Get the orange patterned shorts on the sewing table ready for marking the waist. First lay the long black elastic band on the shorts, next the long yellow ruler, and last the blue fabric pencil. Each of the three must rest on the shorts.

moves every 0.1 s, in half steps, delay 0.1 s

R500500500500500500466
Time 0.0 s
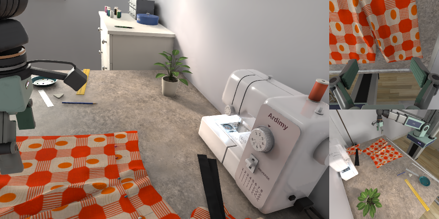C529 R448563319500600500532500405096e425512322

R516508508500494500500
R541520517500484500500
R574534530500474500500
R599546540500464500500
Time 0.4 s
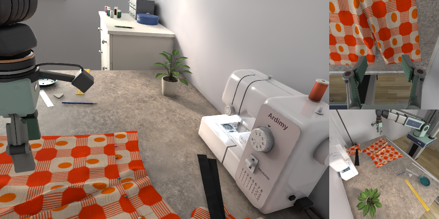C529 R454565321500600500539500408062e430515324

R613552546500458500500
R620556550500454500500
R622558551500454500500
R622558551501454498500
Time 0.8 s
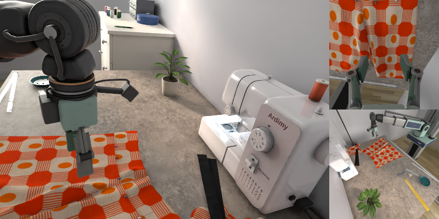C529 R473574329500600500560500420062e449522330

R622558551501456498500
R620556550501456498500
R620556550500456500500
R620556550500454500500
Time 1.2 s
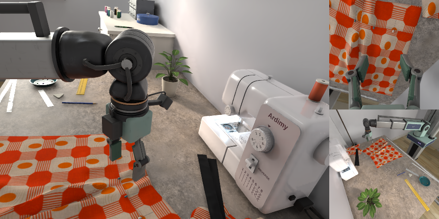C529 R494584337500600500579500438062e469530337

R622558551500454500500
R622558551501454498500
R622558551501456498500
R620556550501456498500
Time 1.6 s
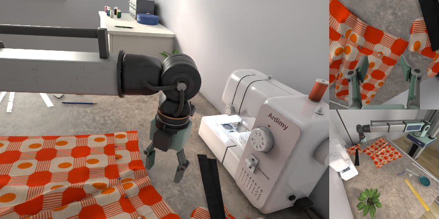C529 R514593345500600500592500461062e490538344

R620556550500456500500
R620556550500454500500
R611552545500458500500
R595546538501464498500
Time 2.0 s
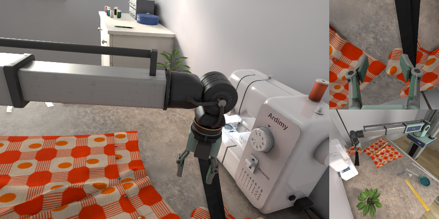C529 R535603353499600500599500487062e510546351

R564530528501476498500
R535516514
R513506506
hold
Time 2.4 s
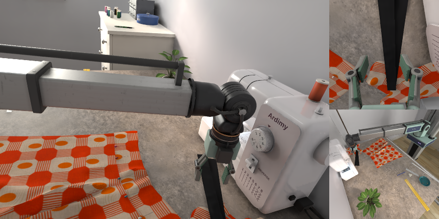C529 R543607356500600500600500497062e518550354

hold
R510522502
R520546505
R529564509
R529566509
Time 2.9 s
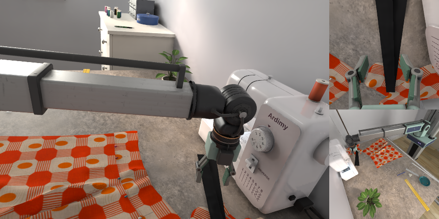C529 R545611357500600500600500497062e520555355

R521558508
R512546503
R504528502
hold
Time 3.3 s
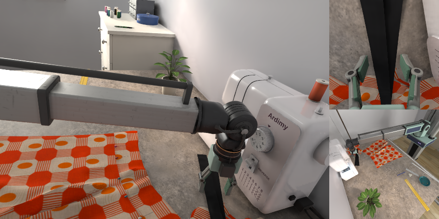C529 R548621358500600500600500497062e523563356

R500504500
R500502500500500500460
R500502500500500500460
R500502500500500500460
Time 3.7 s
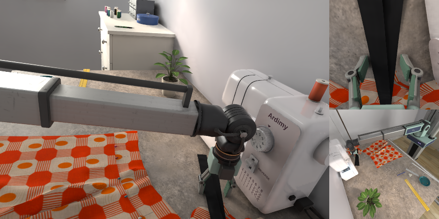C529 R548621358500600500600500497062e523563356

hold
R503506499500500500490
R503510499500500500490
R500508500500500500490
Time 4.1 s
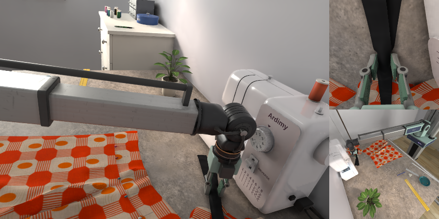C529 R548621358500600500600500497037e523562356

R500508500500500500490
R503508499500500500490
R503510499500500500492
R500508500500500500490
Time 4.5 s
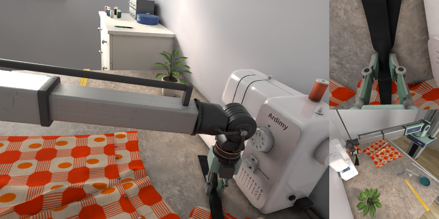C529 R548620358500600500600500497025e523562356

R500510500500500500491
R502508501500500500495
hold
R500508500500500500492
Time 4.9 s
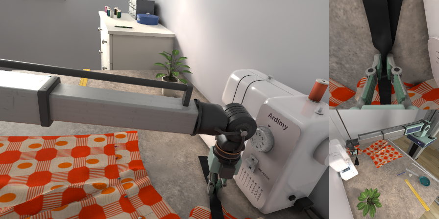C529 R548620358500600500600500497012e523562356

R501508498500500500495
hold
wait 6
R498480495
R497452488
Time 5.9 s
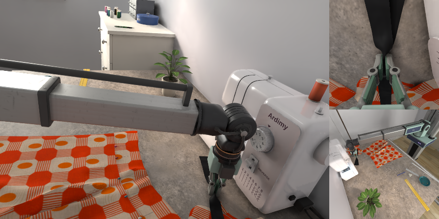C529 R548620358500600500600500497004e523562356

R490416469500498500500
R485396451500494500500
R480388433500492500500
R477386427500490500500
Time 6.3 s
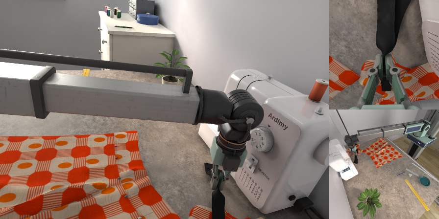C529 R546605351500600500600500499004e521548350

R466382431500490500500
R456382444500490500500
R450396466500490500500
R451416482
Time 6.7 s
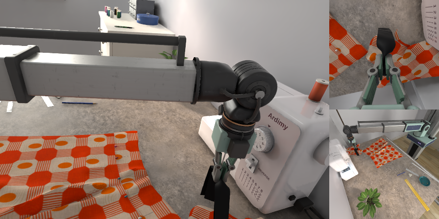C529 R539586341500600500600500505004e514531341

R468450492
R483476499
hold
R500498500
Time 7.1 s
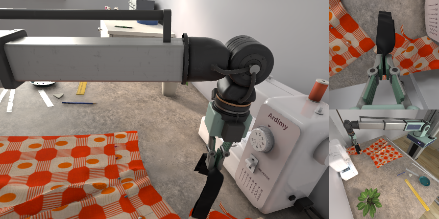C529 R535579340500600500600500507004e510525340

hold
R500500500500498500500
hold
hold
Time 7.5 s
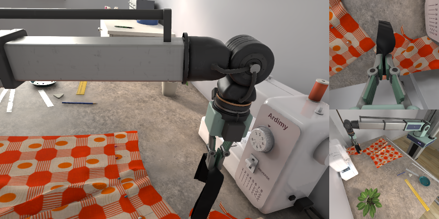C529 R535579340500600500600500507004e510525340

hold
hold
hold
hold
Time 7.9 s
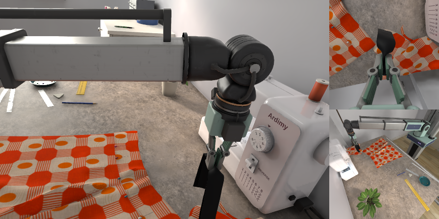C529 R535579340500600500600500507004e510525340

R473502496500496500500
R442504493500490500500
R406506489500484500500
R382506487500478500500
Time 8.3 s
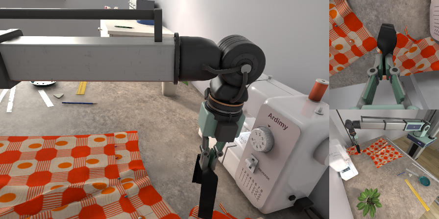C529 R528580339500600500599500512004e503526339

R369506487500476500500
R365506487500476500500
R363508487499476502500
R365510486499476502500
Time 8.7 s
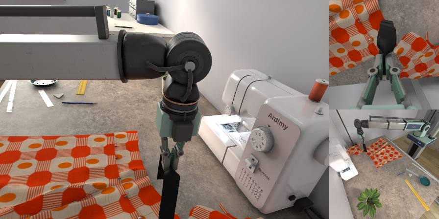C529 R505581337501600500597499525004e480527337

R367514491499474502500
R373520498500474500500
R390532513500480500500
R412544527
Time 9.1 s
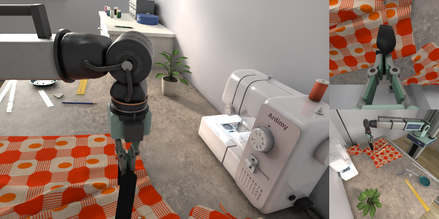C529 R484584337501600500592500538004e459530337

R438554544
R456560552
R467564557
R470566559
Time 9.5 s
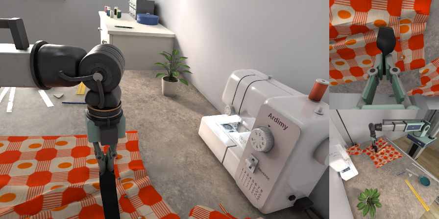C529 R475594345500600500592500540004e450538344

R472566560
R472568560
R472566560
R473566558
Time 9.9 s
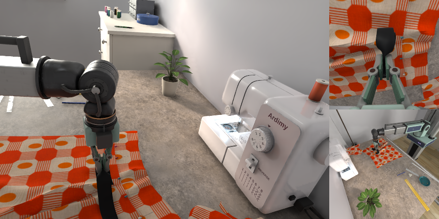C529 R470605355500600500592500540004e445548353

R478558547
R483552536
R488544525
R492540518502498501540
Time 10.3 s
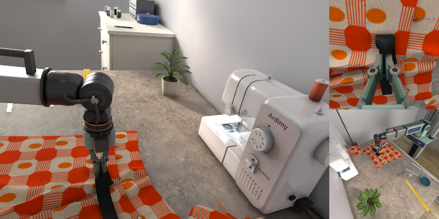C529 R467614362500600500592500540004e442556359

R495526511500498500540
R498514504500500500540
R499506502500500500529
R500502500
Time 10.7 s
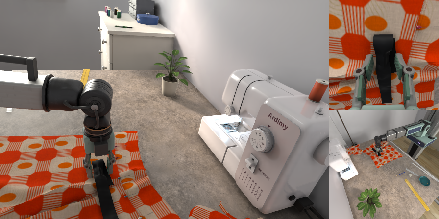C529 R467618363500600500591500540047e442559360

hold
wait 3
R500470500
R497440505500500500506
R491412524500502500500
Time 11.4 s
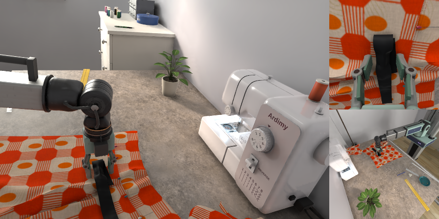C529 R467616363500600500591500541047e442556360

R481406551500504500500
R467430584500504500500
R456460608500504500500
R449486622500504500500
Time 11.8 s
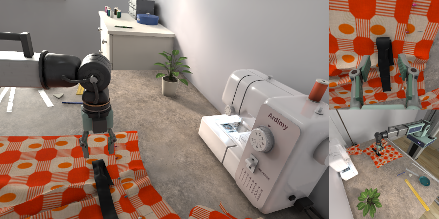C529 R463602373500600500592500539053e438545370

R448498626500506500500
R449504628
R449504628502504501500
R448506630502504501500
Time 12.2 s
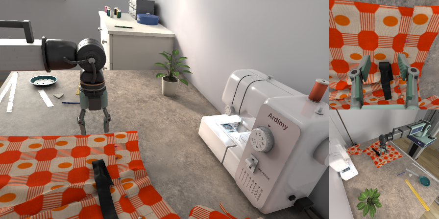C529 R455601394501600500593500536053e430545388

R449504628502504501500
R449504628500504500500
R449504628500504500500
R448504630500504500500
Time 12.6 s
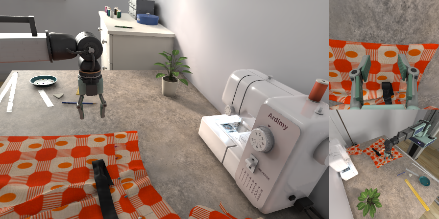C529 R447602415500600500594500534053e423546407

R448506630502506501500
R449504628
R449504628502504501500
R449504628502504501500
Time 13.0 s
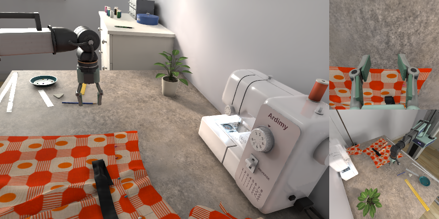C529 R438603437500600500595500531053e417546425

R449504628500504500500
R449504628500504500500
R449504628500504500500
R449506628502506501500
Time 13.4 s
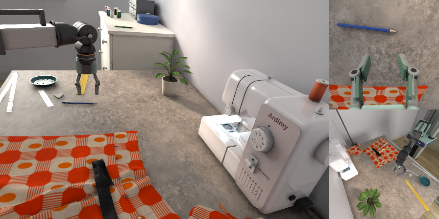C529 R430603459500600499596500529053e410547445

R449506628
R449504628502504501500
R448504630500504500500
R448504630500504500500
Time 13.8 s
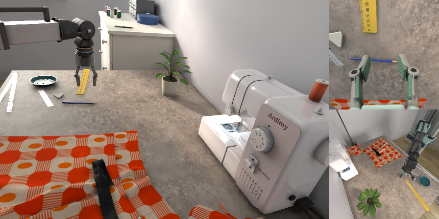C529 R422604481500600500596500527053e404548464

R448506630500504500500
R449504628502504501500
R450508627502504501500
R449520622502506501500
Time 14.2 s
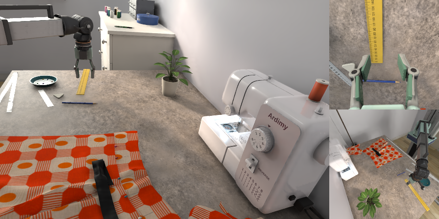C529 R413605502500600500597500524053e398548485

R453538615
R461552592500504500500
R473556567500504500500
R485540537
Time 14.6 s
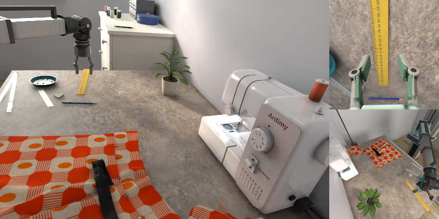C529 R406611521500600500598500522053e393555501

hold
hold
hold
R500500500
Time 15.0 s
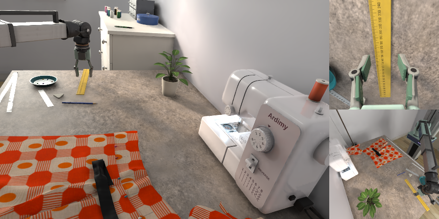C529 R405615524500600500598500521053e392557502

hold
R501506498
R500520496
R501530494
R500532496
R499526497
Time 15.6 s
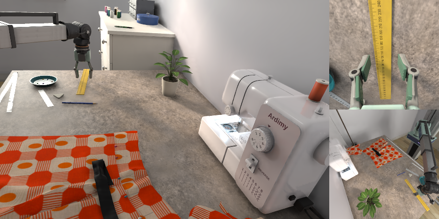C529 R405618523500600500598500521053e392560502

hold
hold
hold
R500500500500500500466
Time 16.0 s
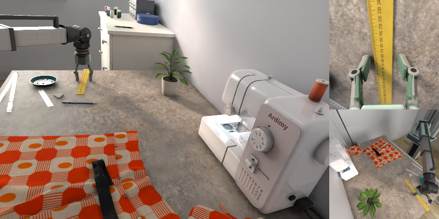C529 R405621523500600500598500521053e392562502

hold
hold
hold
hold
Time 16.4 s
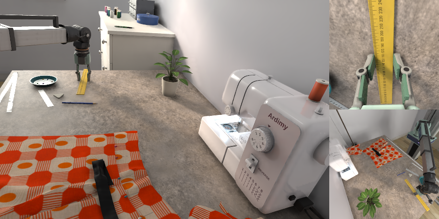C529 R405620523500600500598500521035e392562502

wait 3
R500482500
R502458496500502500500
R503430484500512500500
R505418469500520500500
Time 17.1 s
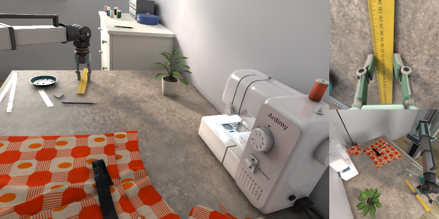C529 R405617523500600500598500520035e392557501

R510426456500524500500
R509446451500522500500
R508470464
R505486480
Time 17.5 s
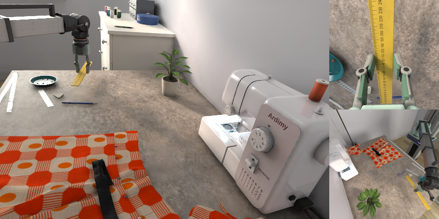C529 R406605516500600500600500507035e393548494

hold
hold
R500500500
hold
R503502484500506500500
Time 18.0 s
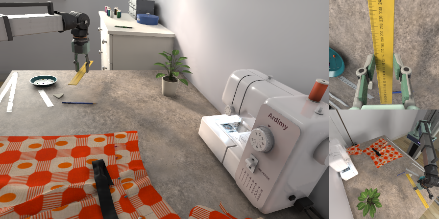C529 R406604514500600500600500506035e393548493

R510502456500514500500
R517500422500524500500
R522500391500530500500
R524500372500536500500
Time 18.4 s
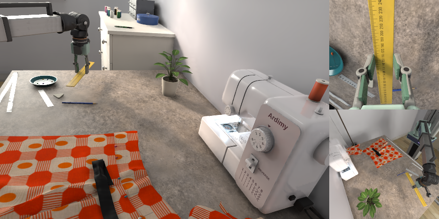C529 R408604506500600500600500497035e395548483

R526502364500540500500
R528502361500540500500
R530502361500540500500
R528502361498540499500
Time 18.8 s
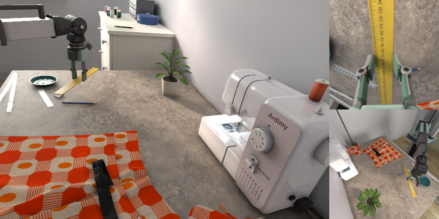C529 R412605484500600501597500475035e397548461

R527502362498540499500
R527502362498540499500
R529500363500540500500
R530500361499540502500
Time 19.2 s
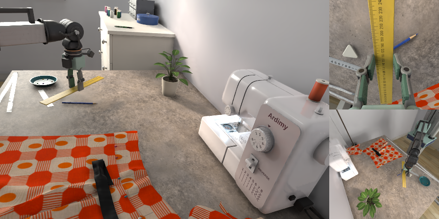C529 R417605461500600500588500453035e399548440

R528500361499542502500
R528502361498542499500
R527502362498540499500
R529502363498540499500
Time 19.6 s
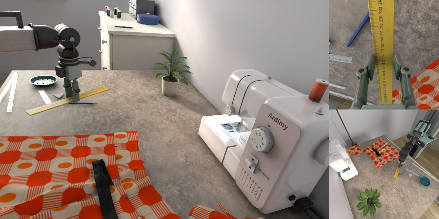C529 R421605437500600500575500433035e402548419

R529502363500540500500
R527502362500540500500
R527502362498540499500
R528510365498540499500
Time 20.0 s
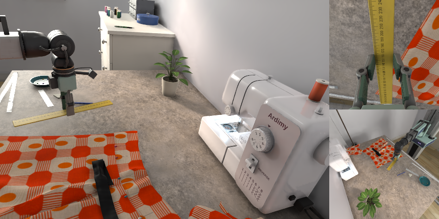C529 R426605414500600501557501418035e404549399

R527524371498540499500
R521544393498532499500
R514562427
R508566460
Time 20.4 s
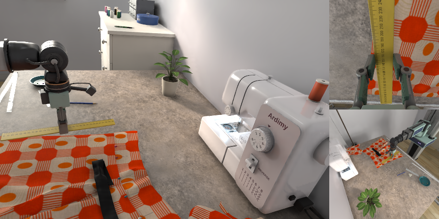C529 R430610394500600500539500408035e407554383

R503558484500502500500
R501540494500500500515
R500522500
R500510500500500500500
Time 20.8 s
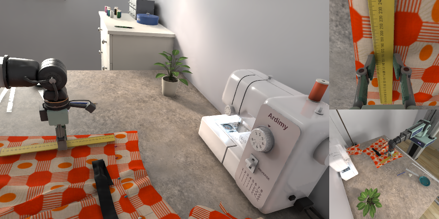C529 R430619390500600500537500407035e407560381

hold
hold
hold
hold
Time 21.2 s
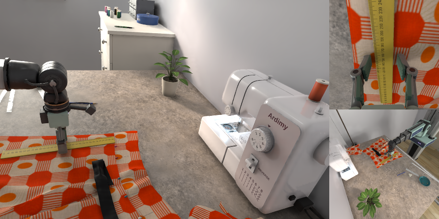C529 R430620390500600500537500407050e407561381

hold
R500472500
R500444504500502500478
R496416522500504500500
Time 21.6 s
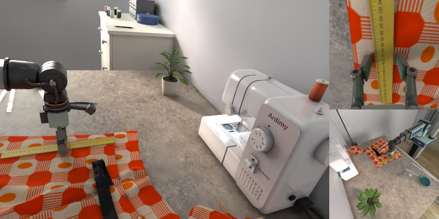C529 R430618390500600500537500407050e407558381

R490408546500508500500
R483428578500510500500
R480458603500510500500
R476484621500510500500
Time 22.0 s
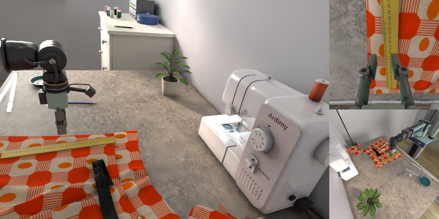C529 R429604399500600500533500406028e405547390

R476498628500510500500
R475504629500510500500
R475506629502510501500
R475506629502510501500
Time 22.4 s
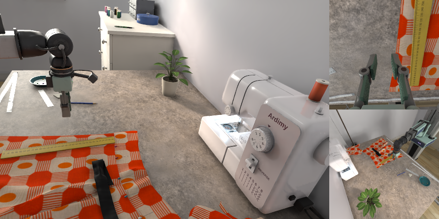C529 R425604420500600499527499404028e403547409

R475506629502510501500
R475506629500510500500
R476510628500510500500
R475522623502510501500
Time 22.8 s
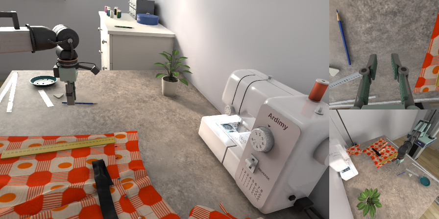C529 R421605442500600499522499402028e401548428

R477538615502510501500
R483550593502508501500
R487550567500506500500
R494536537
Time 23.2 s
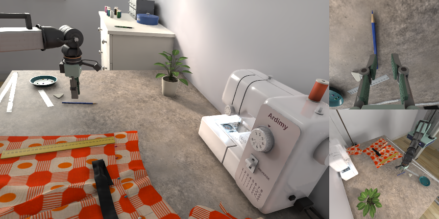C529 R418611460500600500516500401028e400554443

hold
hold
hold
R500500500
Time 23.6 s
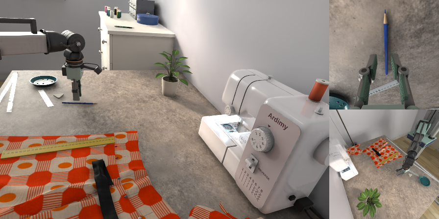C529 R417614463500600500515500401028e400556445

hold
R499508497
R501520494
R502530492
R501534494
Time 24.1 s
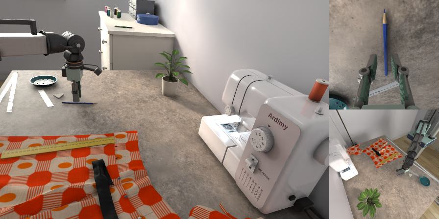C529 R417617462500600500515500401028e400558445

R502528496
hold
R500506500
hold
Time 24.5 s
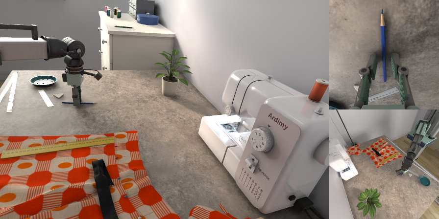C529 R417620462500600500515500401028e400561444

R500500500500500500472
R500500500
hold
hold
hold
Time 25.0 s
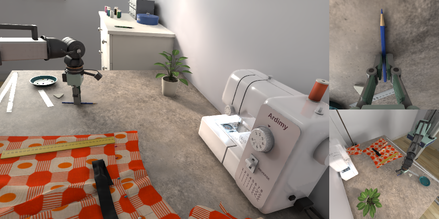C529 R417620462500600500515500401006e400561444

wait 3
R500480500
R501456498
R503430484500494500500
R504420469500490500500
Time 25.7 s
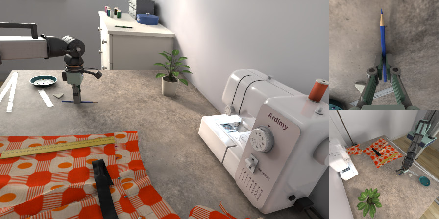C529 R417616462500600500515500401006e400556444

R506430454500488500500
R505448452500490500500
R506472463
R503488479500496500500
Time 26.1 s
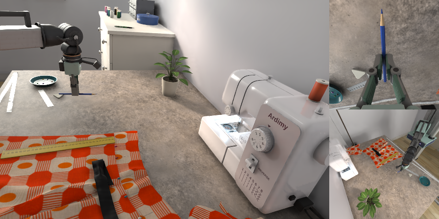C529 R418605455500600500522500402007e400548437

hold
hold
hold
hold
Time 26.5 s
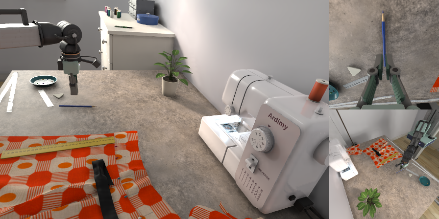C529 R418604453500600500523500403000e400548436

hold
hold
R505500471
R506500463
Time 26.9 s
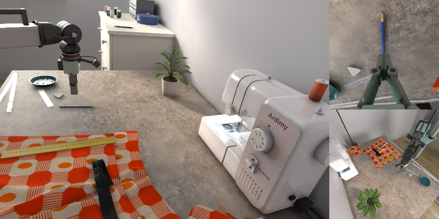C529 R418604453500600500523500403000e400548435

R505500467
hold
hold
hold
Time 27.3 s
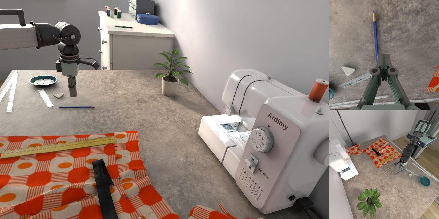C529 R419604448500600500523500403000e400548432

R497520512500500500528
R494542522500502500500
R493556530
R494556528
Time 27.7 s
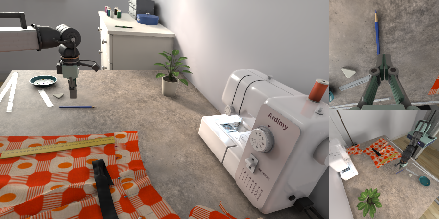C529 R418610451500600500522500402018e400552434

R497538521
hold
hold
hold
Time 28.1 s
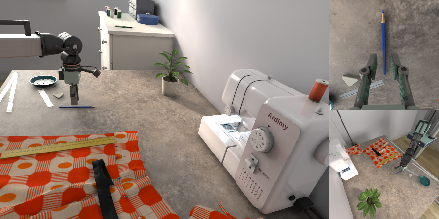C529 R418614454500600500522500402028e400556436

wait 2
R500514500500502500500
R502528501
R502536501
R502532501
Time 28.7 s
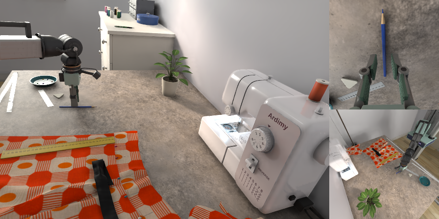C529 R418618454500600500521500402028e400559437

R500520500
R500510500
hold
R500502500500500500472
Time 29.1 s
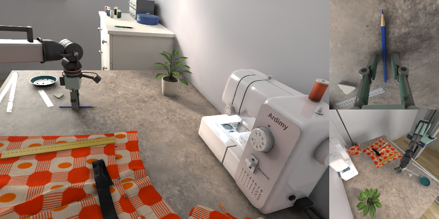C529 R418620454500600500521500402028e400561437

hold
hold
hold
hold
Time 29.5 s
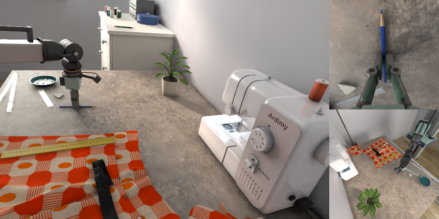C529 R418620454500600500521500402006e400561437

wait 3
R500480500
R500456496
R501430483500498500500
R504418469
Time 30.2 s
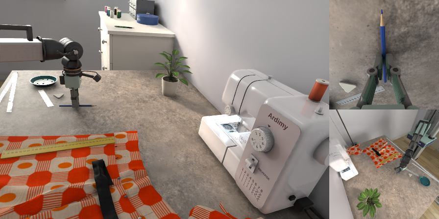C529 R418616453500600500521500402006e400556436

R508430455
R507448452500498500500
R506472463
hold
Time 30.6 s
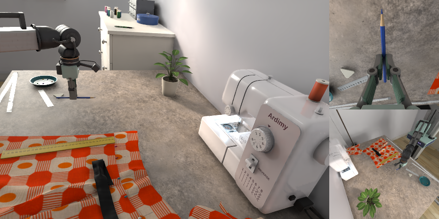C529 R419605446500600500522500402006e400548429

hold
hold
hold
R504500473
R508500444
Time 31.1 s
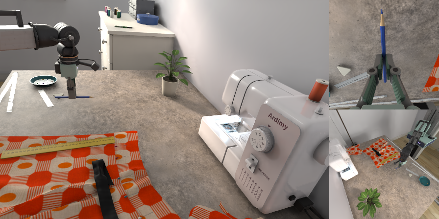C529 R419604445500600500522500403006e400548428

R514502409
R517502389
R519502374
R519502370
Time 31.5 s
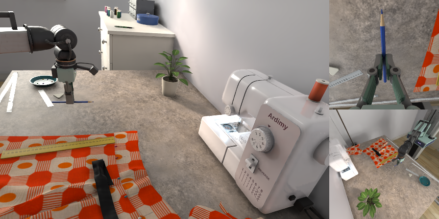C529 R421605430500600500522500403006e401548413

R520502368
R519502370
R519502370
R519502370
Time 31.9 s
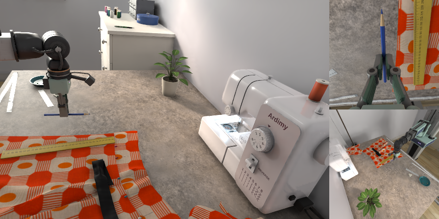C529 R425605408500600501522501403006e403548393

R519504370
R521506371
R517522378
R516542390
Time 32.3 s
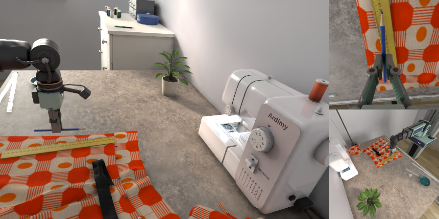C529 R428606386500600501522501403006e404549375

R510558421
R507564452
R503558479
R502546492500500500520
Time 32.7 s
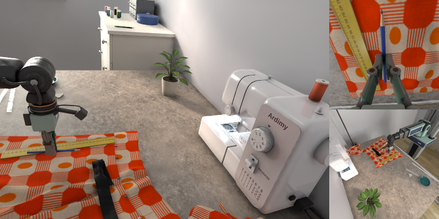C529 R429615374500600500522500403006e405557367

R501528498
hold
hold
hold
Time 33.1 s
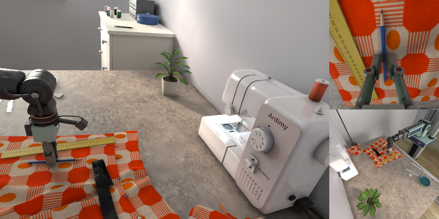C529 R429620373500600500522500403026e405560366

hold
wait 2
R500468500
R500434500500500500540
R500396500500500500540
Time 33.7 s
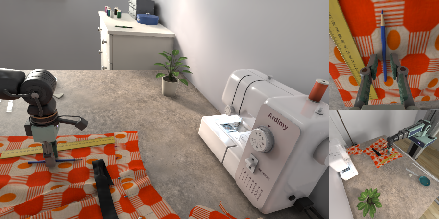C529 R429617373500600500522500403026e405557366

R500374500500500500540
R500360500500500500540
R500358500500500500540
R500372500500500500525
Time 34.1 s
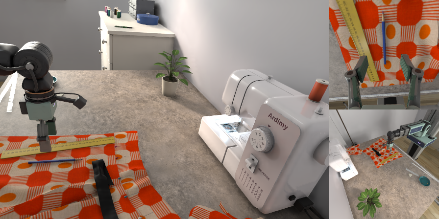C529 R429597373500600500522500403074e405539366

R500396500
R500434500
hold
hold
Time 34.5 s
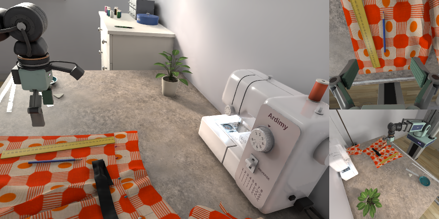C529 R429580373501600500522500403096e405528366

hold
hold
hold
hold
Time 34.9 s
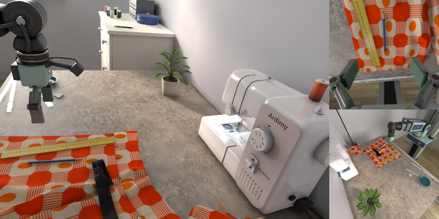C529 R429580373500600500522500403096e406528366

hold
hold
hold
hold
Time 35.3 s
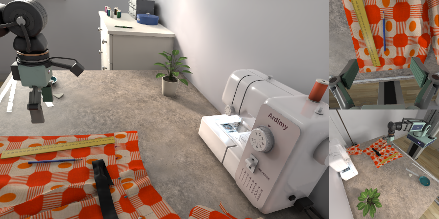C529 R429580373500600500522500403096e406528366

done
